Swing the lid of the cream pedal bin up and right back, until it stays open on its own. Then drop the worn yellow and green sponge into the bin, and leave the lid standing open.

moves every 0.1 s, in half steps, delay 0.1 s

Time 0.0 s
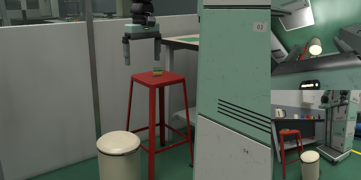C518 R504550479500600500414500449110e538415497

hold
R500502500
R500508500e500508500
R500518500e500518500
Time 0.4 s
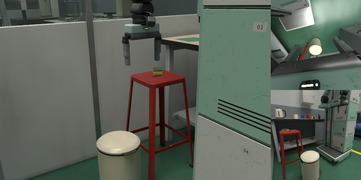C518 R504550479500600500414500449110e538416497

R502528499e503528501
R502536499e503538501
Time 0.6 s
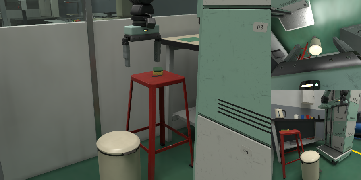C518 R504553479500600500414500449110e538418497

R502544499e500546500
R500552500e497550497
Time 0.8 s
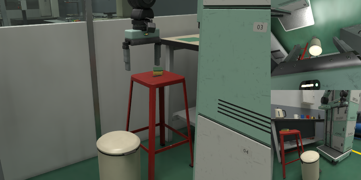C518 R504558479500600500414500449110e538423497

R500556500e494554496
R500552500e497550499
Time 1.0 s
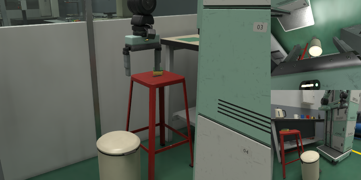C518 R504562479500600500414500449110e537428496

R502548499e498548501
R501542497e500544500
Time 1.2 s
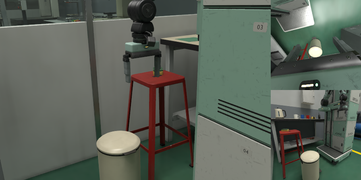C518 R504567479500600500414500449110e537433496

R502542499e500544500
R500544500e500546500
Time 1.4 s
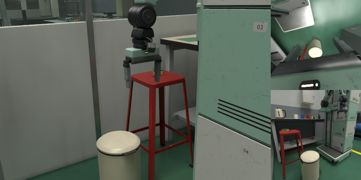C518 R504573479500600500414500449110e537437496

R500544500e500546500
R500544500e500546500
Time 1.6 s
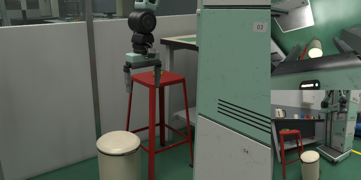C518 R504576479500600500414500449110e537442496

R502542499e502544499
R502546499e500546500
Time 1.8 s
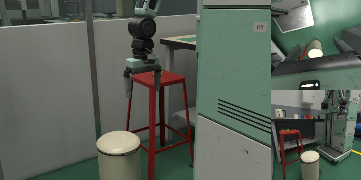C518 R504582479500600500414500449110e537447496

R502544499e500546500
R500546500e500546500
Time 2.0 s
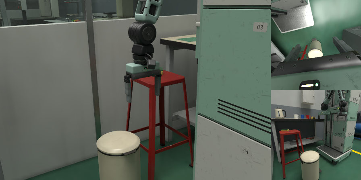C518 R504586479500600500414500449110e537451496

R500546500e500546500
R502544499e500544500
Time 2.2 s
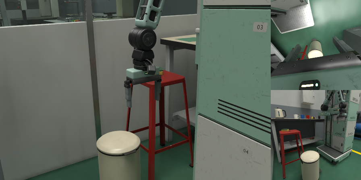C518 R504590479500600500414500449110e537456496

R501542497e500544500
R500542500e500544500
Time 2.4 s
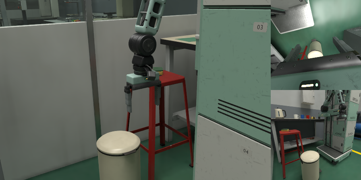C518 R504595479500600500414500449110e537460496

R500544500e500544500
R500542500e500544500
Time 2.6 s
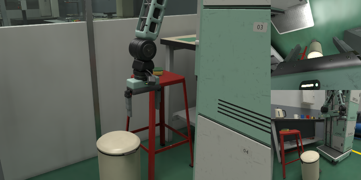C518 R504599479500600500414500449110e537465496

R502540499e503542501
R502542499e503544501
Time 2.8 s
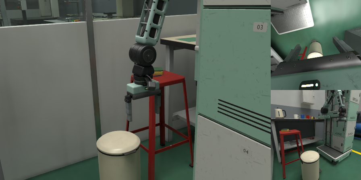C518 R504604479500600500414500449110e537469496

R502546499e500548500
R500548500e498548501
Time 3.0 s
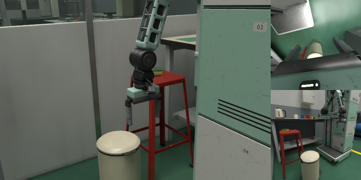C518 R504609479500600500414500449110e537474496

R500542500e500544500
R500536500e503538503
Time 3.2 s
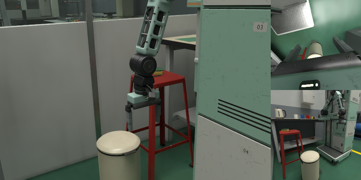C518 R504613479500600500414500449110e537478496

R500526500e508530503
R500516500e505520502
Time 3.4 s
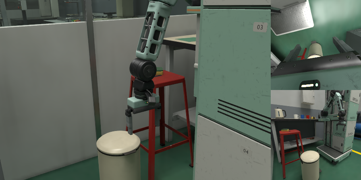C518 R504617479500600500414500449110e538482497

Re503508501
hold
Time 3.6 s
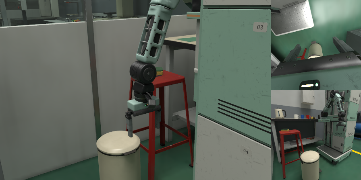C518 R504617479500600500414500449110e538483497

hold
R501502502
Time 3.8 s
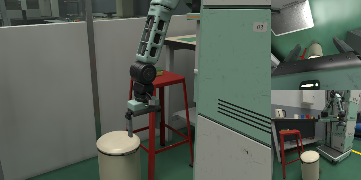C518 R504617479500600500414500449110e538482497

R500514515500498500500
R497528534
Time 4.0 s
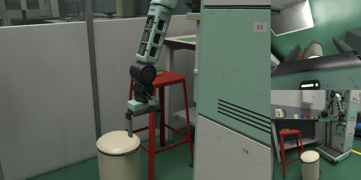C518 R504618480500600500414500448110e538483497

R493546560500496500500
R492558578500494500485
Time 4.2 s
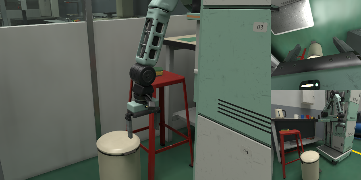C518 R503624488500600500415500447110e535486500

R491566589500492500500
R490568592500492500467
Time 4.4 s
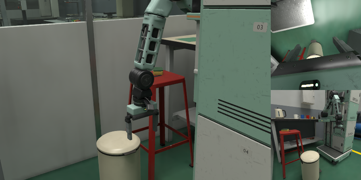C518 R502629494500600500416500445110e530490505

R489570594500492500500
R490572596501492502475
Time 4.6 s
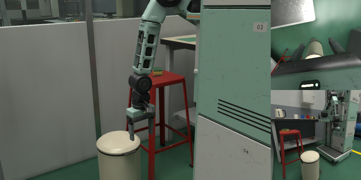C518 R501636504501600500418500443077e525496511

R488570597504492505500
R488570597510492509482
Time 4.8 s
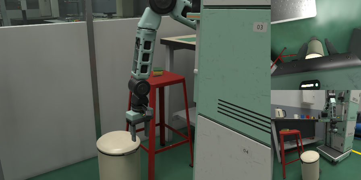C518 R500645516499600501420500440044e521502517

R486570598516492512500
R484570599522492516490
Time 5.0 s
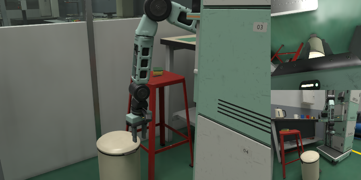C518 R499650523496600505421500438040e518508517

R485570600527494521500
R483566601528494525500
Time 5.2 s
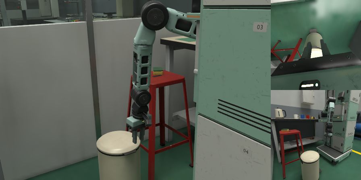C518 R497658533489598514423500436030e516517511

R484560594531496526500e487612405
R485552585530498524500e496618406
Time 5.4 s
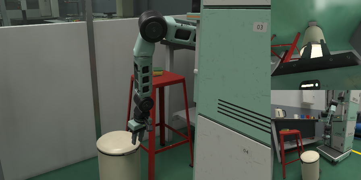C518 R496664543481595523424500435030e514527504

R486538563524498520500e504602420
R490524546516500517500e506574449
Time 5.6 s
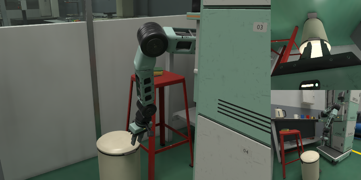C518 R495669550474592531424501435030e514538496

R494512522
R497504508504500505500
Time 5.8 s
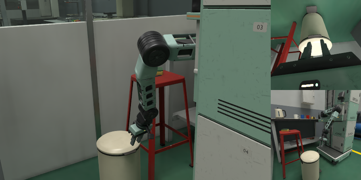C518 R494670553471589534424500435030e514542494

R497498499503500501500
hold
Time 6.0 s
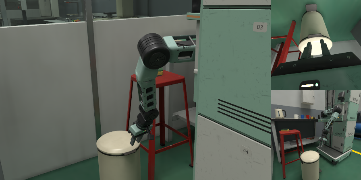C518 R494670553470589534424500435030e515543493

hold
hold
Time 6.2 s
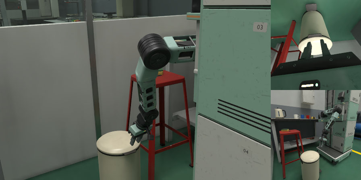C518 R494670553470589535424500435030e515543492

hold
R502520499
R500546500503500501500
R500576500504500505500
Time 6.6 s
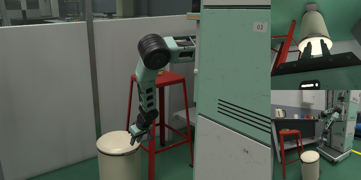C518 R494673553470589535424500435030e515547492

R498594501508500508500
R497602503508500508500
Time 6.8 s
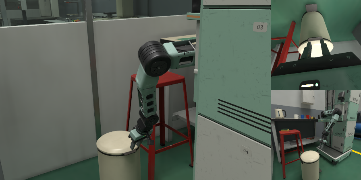C518 R493681553469588536424500435030e516558490

R494596507508500508500e536622478
R488582518508500508500
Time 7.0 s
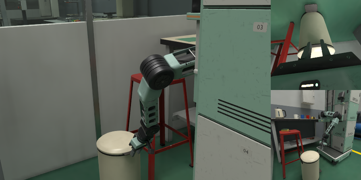C518 R493691554467586539424500435030e519570488

R485562526507500506500
R480522535504500505500
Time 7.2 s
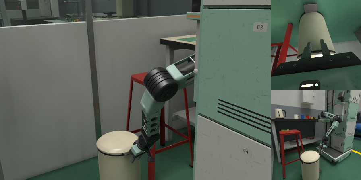C518 R492699556465584541424500435030e523579488

R479484533
R485450522
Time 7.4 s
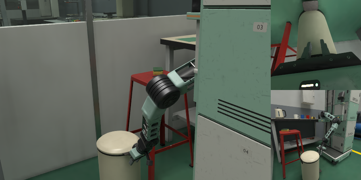C518 R490701559464583542424500435030e522579491

R493432510
R497418503502500499500
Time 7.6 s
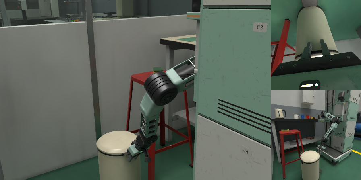C518 R489696561464583542424500435030e519573491

R495406509e482418493
R491396515499500498500e478402510
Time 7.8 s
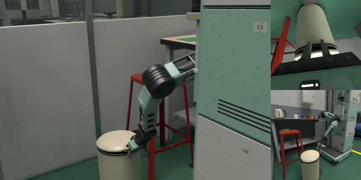C518 R488685562464583542424500435030e517565490

R486388523497500497500
R482388534493500494500
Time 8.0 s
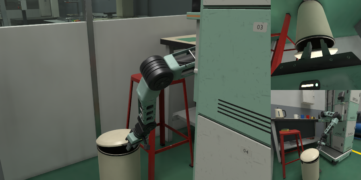C518 R487674564465584541424500435030e515554493

R476390541492500492500
R470396550490502493500
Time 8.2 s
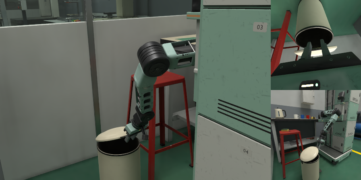C518 R486666566466585539424500435030e513540501

R466402556490504491500
R462408567490506491500
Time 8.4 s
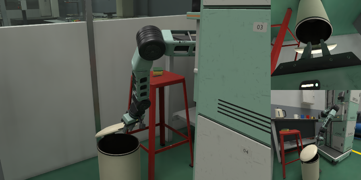C518 R482654572469588536423500436030e513528512

R458412573492506491500
R454422579490506493500
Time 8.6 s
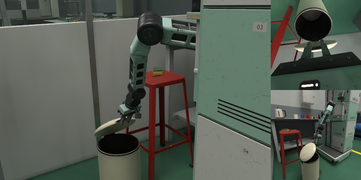C518 R478646579473590534422500438030e515517526

R449428583490504493500
R447438589490504493500
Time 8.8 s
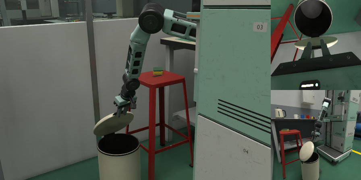C518 R474640585475591532421500439030e520511541

R444446592490506493500
R444456592490506493500
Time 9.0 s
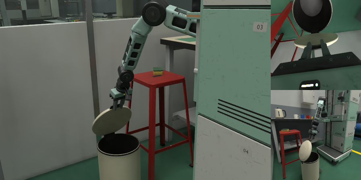C518 R469634594478593530420500440030e525510555

R448468586490504493500e536548602
R455478576491504495500
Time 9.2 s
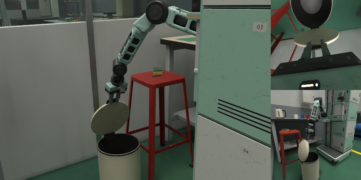C518 R463630603481594527419501442030e529515566

R463486566494504496500
R470494550495502498500
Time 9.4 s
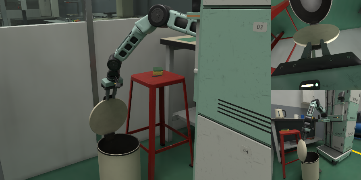C518 R459629611484596524418500443030e530521571

R476498539496502500500
R479498533497502499500
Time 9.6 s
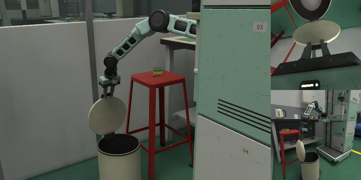C518 R456628616485596523418500443030e530526574

R483498527497502499500
hold
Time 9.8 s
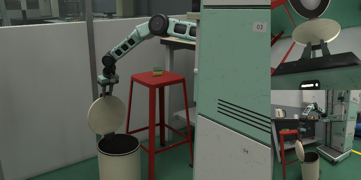C518 R454628619485597522417500444030e530531575

R498500505
hold
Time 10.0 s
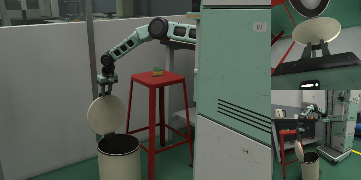C518 R453628621485597521417500444030e530532575

hold
hold
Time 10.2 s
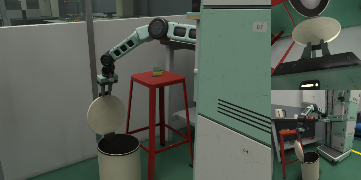C518 R453629621485597521417500444030e530532575

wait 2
R498496496
hold
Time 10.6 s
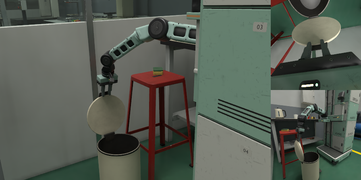C518 R453628621485597521417500444030e530532575

hold
hold
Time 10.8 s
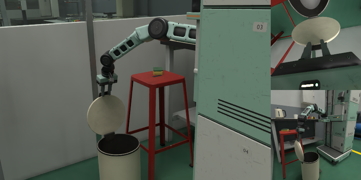C518 R453628620485597521417500444030e530532575

R515482494
R531466491500504500500
R554446498502508499500
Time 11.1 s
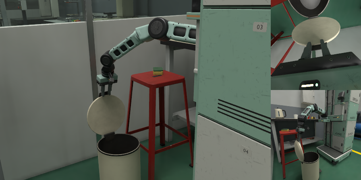C518 R456625620485597521416500445030e531526575

R572440510500514500500
R585438530500518500500
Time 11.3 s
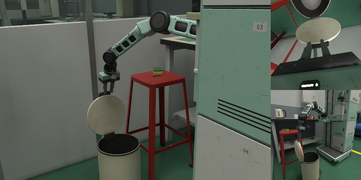C518 R462620620486596522414500448030e534516575

R590444546500520500511
R589452559499520498500
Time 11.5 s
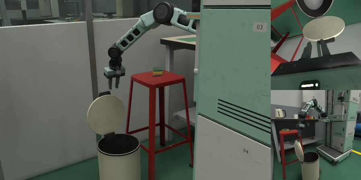C518 R469615623487596523412500453030e539509577

R588458566499520498525
R586462572500520500500
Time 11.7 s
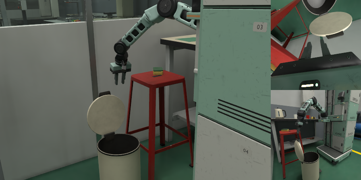C518 R480610631490597524408500461032e544504579

R585464574500520500537e554476533
R586468578500520500500
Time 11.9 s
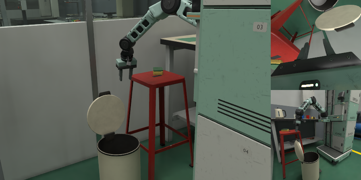C518 R486608637491597524406500466068e550501582

R585472581500522500514
R582472578500520500500
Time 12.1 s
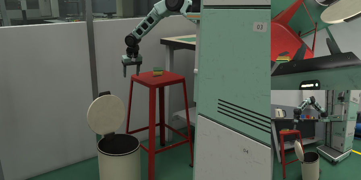C518 R495605645492597525404500472082e555500585

R580472578500520500513
R583472580500520500500
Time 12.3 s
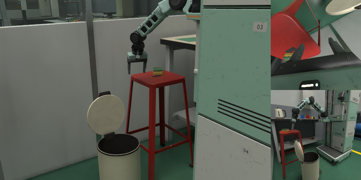C518 R503602653494597525402499479095e559499588

R583474580500520500504
R584474581502520499500
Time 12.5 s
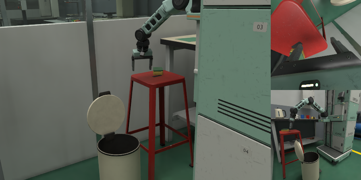C518 R513599663496597525401499488100e563500591

R580476578502520499500
R579476575500520500500
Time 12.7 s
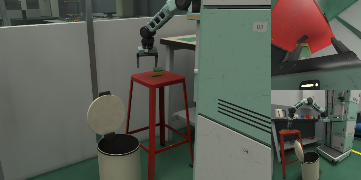C518 R519597669498597526400500493100e567501594

R574478570500516500500
R559482555500512500500
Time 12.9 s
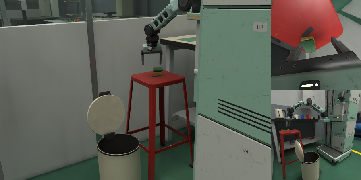C518 R529595678500597526400500501100e571503597

R541486539500510500500
R520492520
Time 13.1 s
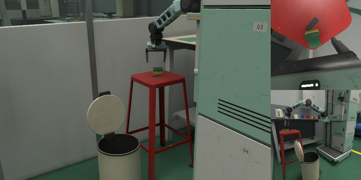C518 R533593683501597525400499504100e572505599

hold
hold
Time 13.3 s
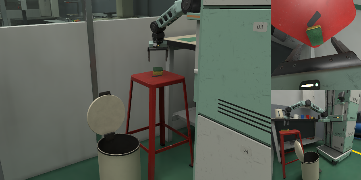C518 R534593684501597525400499505100e573505599

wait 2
R501498497
hold
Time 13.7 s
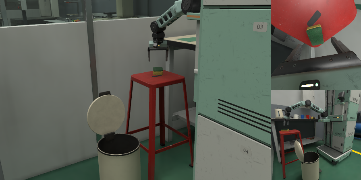C518 R534593684501597525400500505100e573505599

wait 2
R500512504
R500530511502498499500e502528514
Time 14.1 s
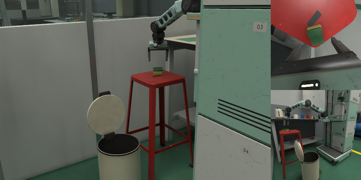C518 R534594684501597526400499505100e573506599

R503552516
R504564520500498500500
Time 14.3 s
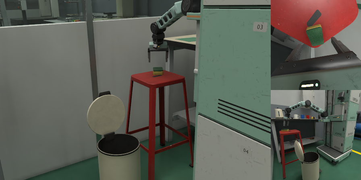C518 R535597685501597526400500505100e573510601

R503566521
R502562519
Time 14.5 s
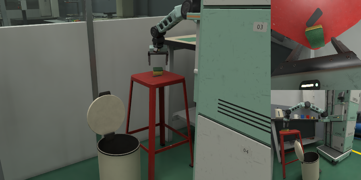C518 R535604688501597526400500504100e572516604

R499548513
R500538509500500500460
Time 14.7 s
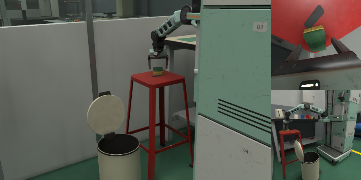C518 R535610689501597525400500504100e572522605

R500522504502500499460
R501512502502500499460
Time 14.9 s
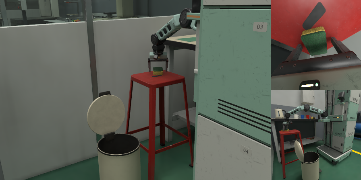C518 R535614690501597525400500504100e571524606

hold
hold
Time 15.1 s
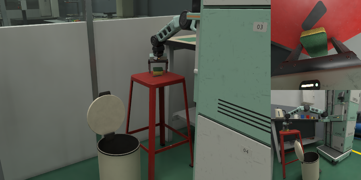C518 R535615691501597526400500504092e571525606

R499496498500500500460
R499496498500500500490
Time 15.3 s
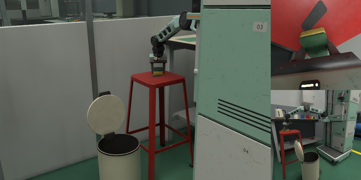C518 R535615691501597526400500504061e571525606

R499498498500500500490
R499498498500500500490
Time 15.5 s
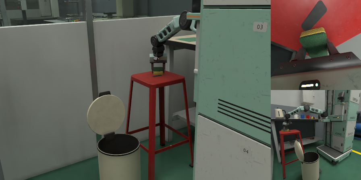C518 R535615691501597526400500504041e571525606

R499498498500500500490
R500498500500500500490
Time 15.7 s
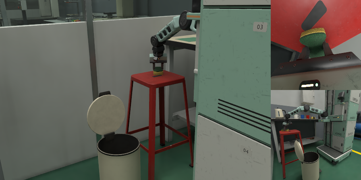C518 R535615691501597526400500504052e571525606

R502498499500500500490
R501498497500500500490
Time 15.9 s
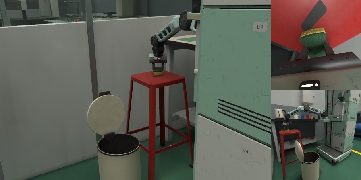C518 R535615691501597526400500504034e571525606

R499498498500500500490
R499496498500500500490
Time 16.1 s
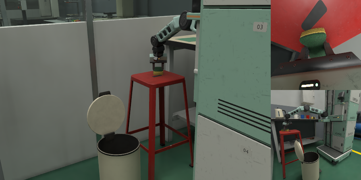C518 R535615691501597526400500504045e571525606

R499498498500500500490
R501498497500500500490
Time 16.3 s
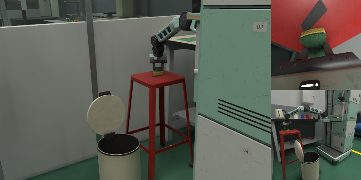C518 R535615691501597526400500504036e571525606

hold
hold
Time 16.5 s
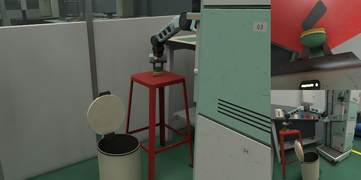C518 R535615691501597525400500504028e571525606

hold
hold
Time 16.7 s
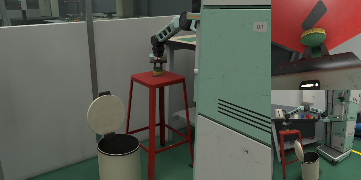C518 R535615691501597525400500504026e571525606

hold
R499476498
R495454493
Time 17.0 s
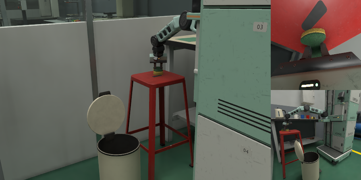C518 R535613691501597525400500504026e571525606

R482432475
R468428451
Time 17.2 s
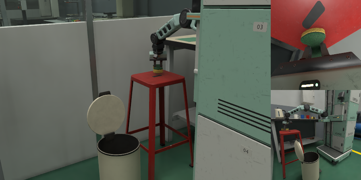C518 R534608689501597526400500504026e571519604

R451432428
R443444414500500500500
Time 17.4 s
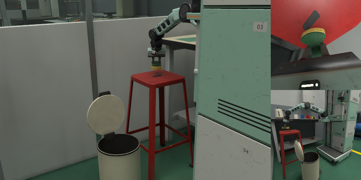C518 R529601683501597526400500504026e569510600

R436460404
R437470401
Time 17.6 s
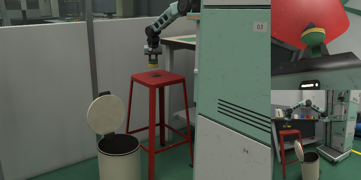C518 R523597673501597526400500504026e566503595

R435484397e469450450
R435492397
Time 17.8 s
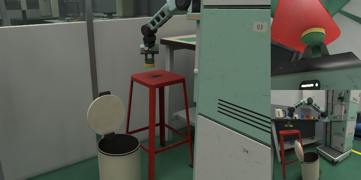C518 R517595663501597526400500504026e563497589

R437504396
R436512395
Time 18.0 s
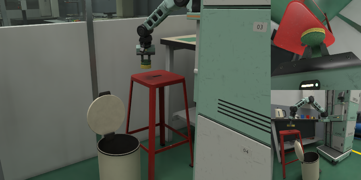C518 R509596651501597526400500504026e559494584

R441524395
R443534399
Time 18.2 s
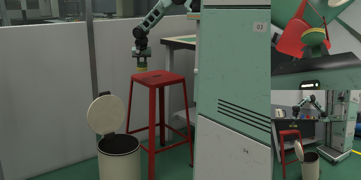C518 R504598643501597526400500504026e554492579

R447546403
R449556409
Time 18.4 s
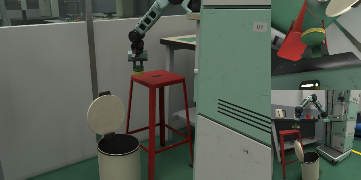C518 R497604631501597526400500504026e549493575

R453570413
R458578418
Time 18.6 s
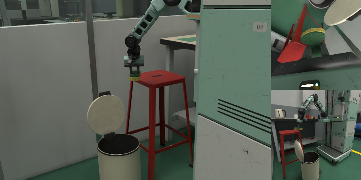C518 R494609625501597526400500504026e544495571

R461586425
R464590433
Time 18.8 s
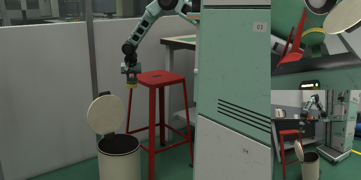C518 R490618617501597526400500504026e538500567

R466596438e448564477
R466600443
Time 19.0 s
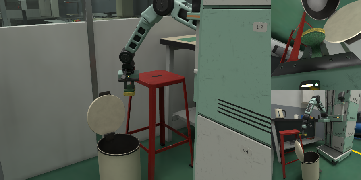C518 R486627611502597526400501504026e532506565

R468602446
R466604447
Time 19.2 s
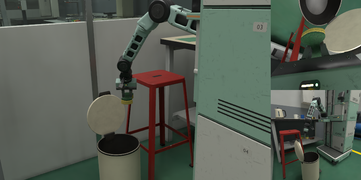C518 R483638605502597525400501504026e527514562

R466602452
R467604453
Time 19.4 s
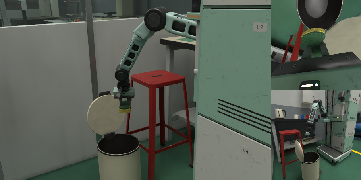C518 R479651600502597526400501504026e523523560

R468606457
R469608459
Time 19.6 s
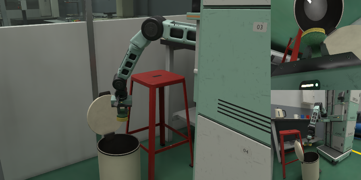C518 R475662595502597525400501504026e519534557

R472608466
R477610473
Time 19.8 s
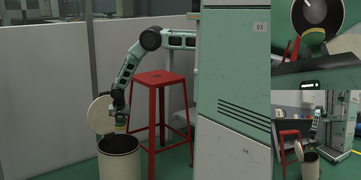C518 R473673592502597526400501504026e517545554

R486606484
R494596492
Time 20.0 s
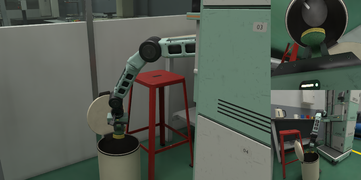C518 R472681591502597526400501504026e518557553

R499576498
R500554500
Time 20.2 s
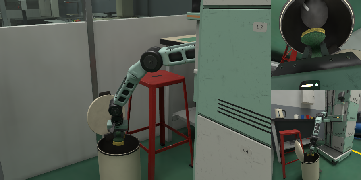C518 R471690590502597526400501504026e519567553

R500528500
R500510500
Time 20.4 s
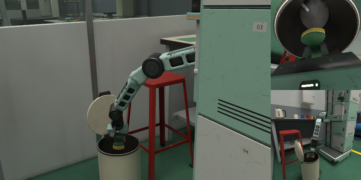C518 R471694590501597526400500504026e521572552

hold
hold
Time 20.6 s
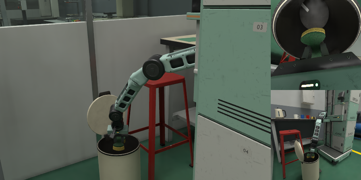C518 R471694591501597526400500504026e521572552

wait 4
R501496502
hold
hold
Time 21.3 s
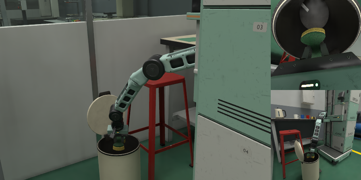C518 R471694591501597526400500504026e521572553

hold
R501500497500500500540
R501498497500500500540
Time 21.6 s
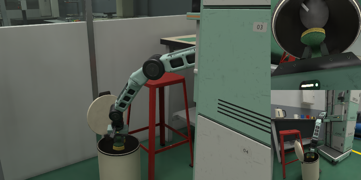C518 R471694591501597526400500504026e521572553

R500498500500500500540
R500498500501500502540
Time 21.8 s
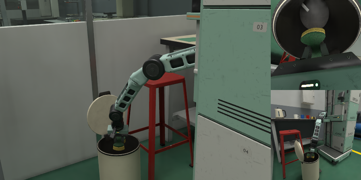C518 R471694591501597526400500504046e521572553

R500498500500500500539
hold
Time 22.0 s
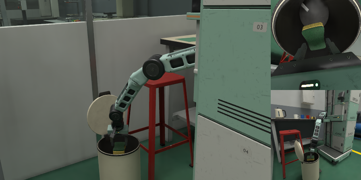C518 R471694591501597526400500504066e521572553

R500498500
hold
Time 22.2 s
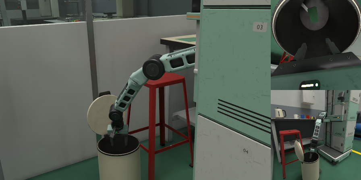C518 R471694591501597525400500504078e521572553

hold
hold
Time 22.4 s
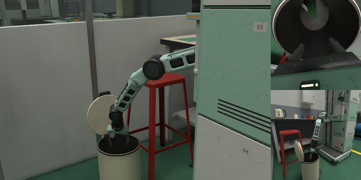C518 R471694591501597525400500504085e521572553

R500494500
R502480499e496474506
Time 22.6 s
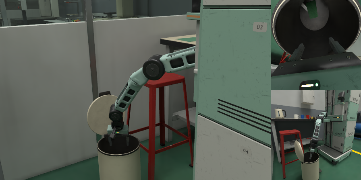C518 R471694591501597525400500504085e521572553

R502460499e488454507
R501434497e484422503
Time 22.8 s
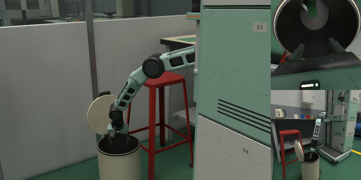C518 R472690591501597526400500504085e520567554

R501414493e481402495
R506400489e485386496
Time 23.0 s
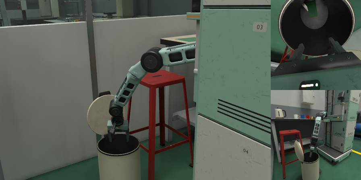C518 R471683590501597526400500504085e518558553

R511396484
R512398482
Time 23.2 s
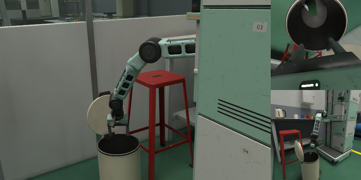C518 R472672589501597526400500504085e517546553

R513408479
R510426483
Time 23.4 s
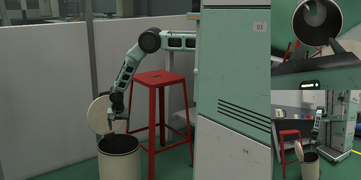C518 R474663587501597526400500504085e517536551

R508450488
R506474493
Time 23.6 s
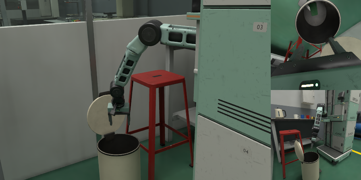C518 R474657586501597526400500504085e517530550

hold
R501498497
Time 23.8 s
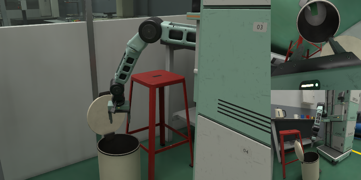C518 R475656586501597526400500504085e517529549

hold
hold
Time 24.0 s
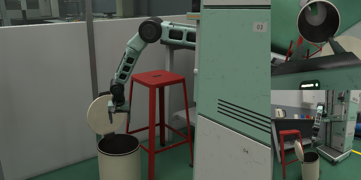C518 R475656585501597525400500504085e517529549

hold
hold
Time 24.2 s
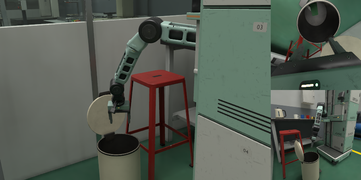C518 R475656585501597525400500504085e517529549

hold
hold
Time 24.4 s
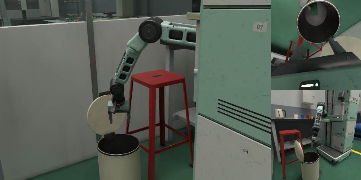C518 R475656585501597525400500504085e517529549

hold
hold
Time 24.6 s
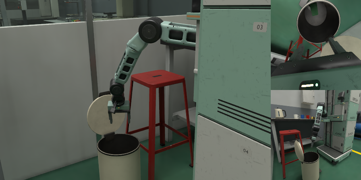C518 R475656585501597525400500504085e517529549

hold
hold
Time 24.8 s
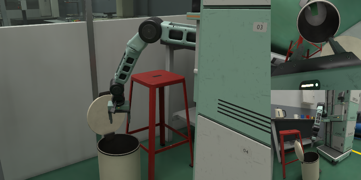C518 R475656585501597525400500504085e517529549

done
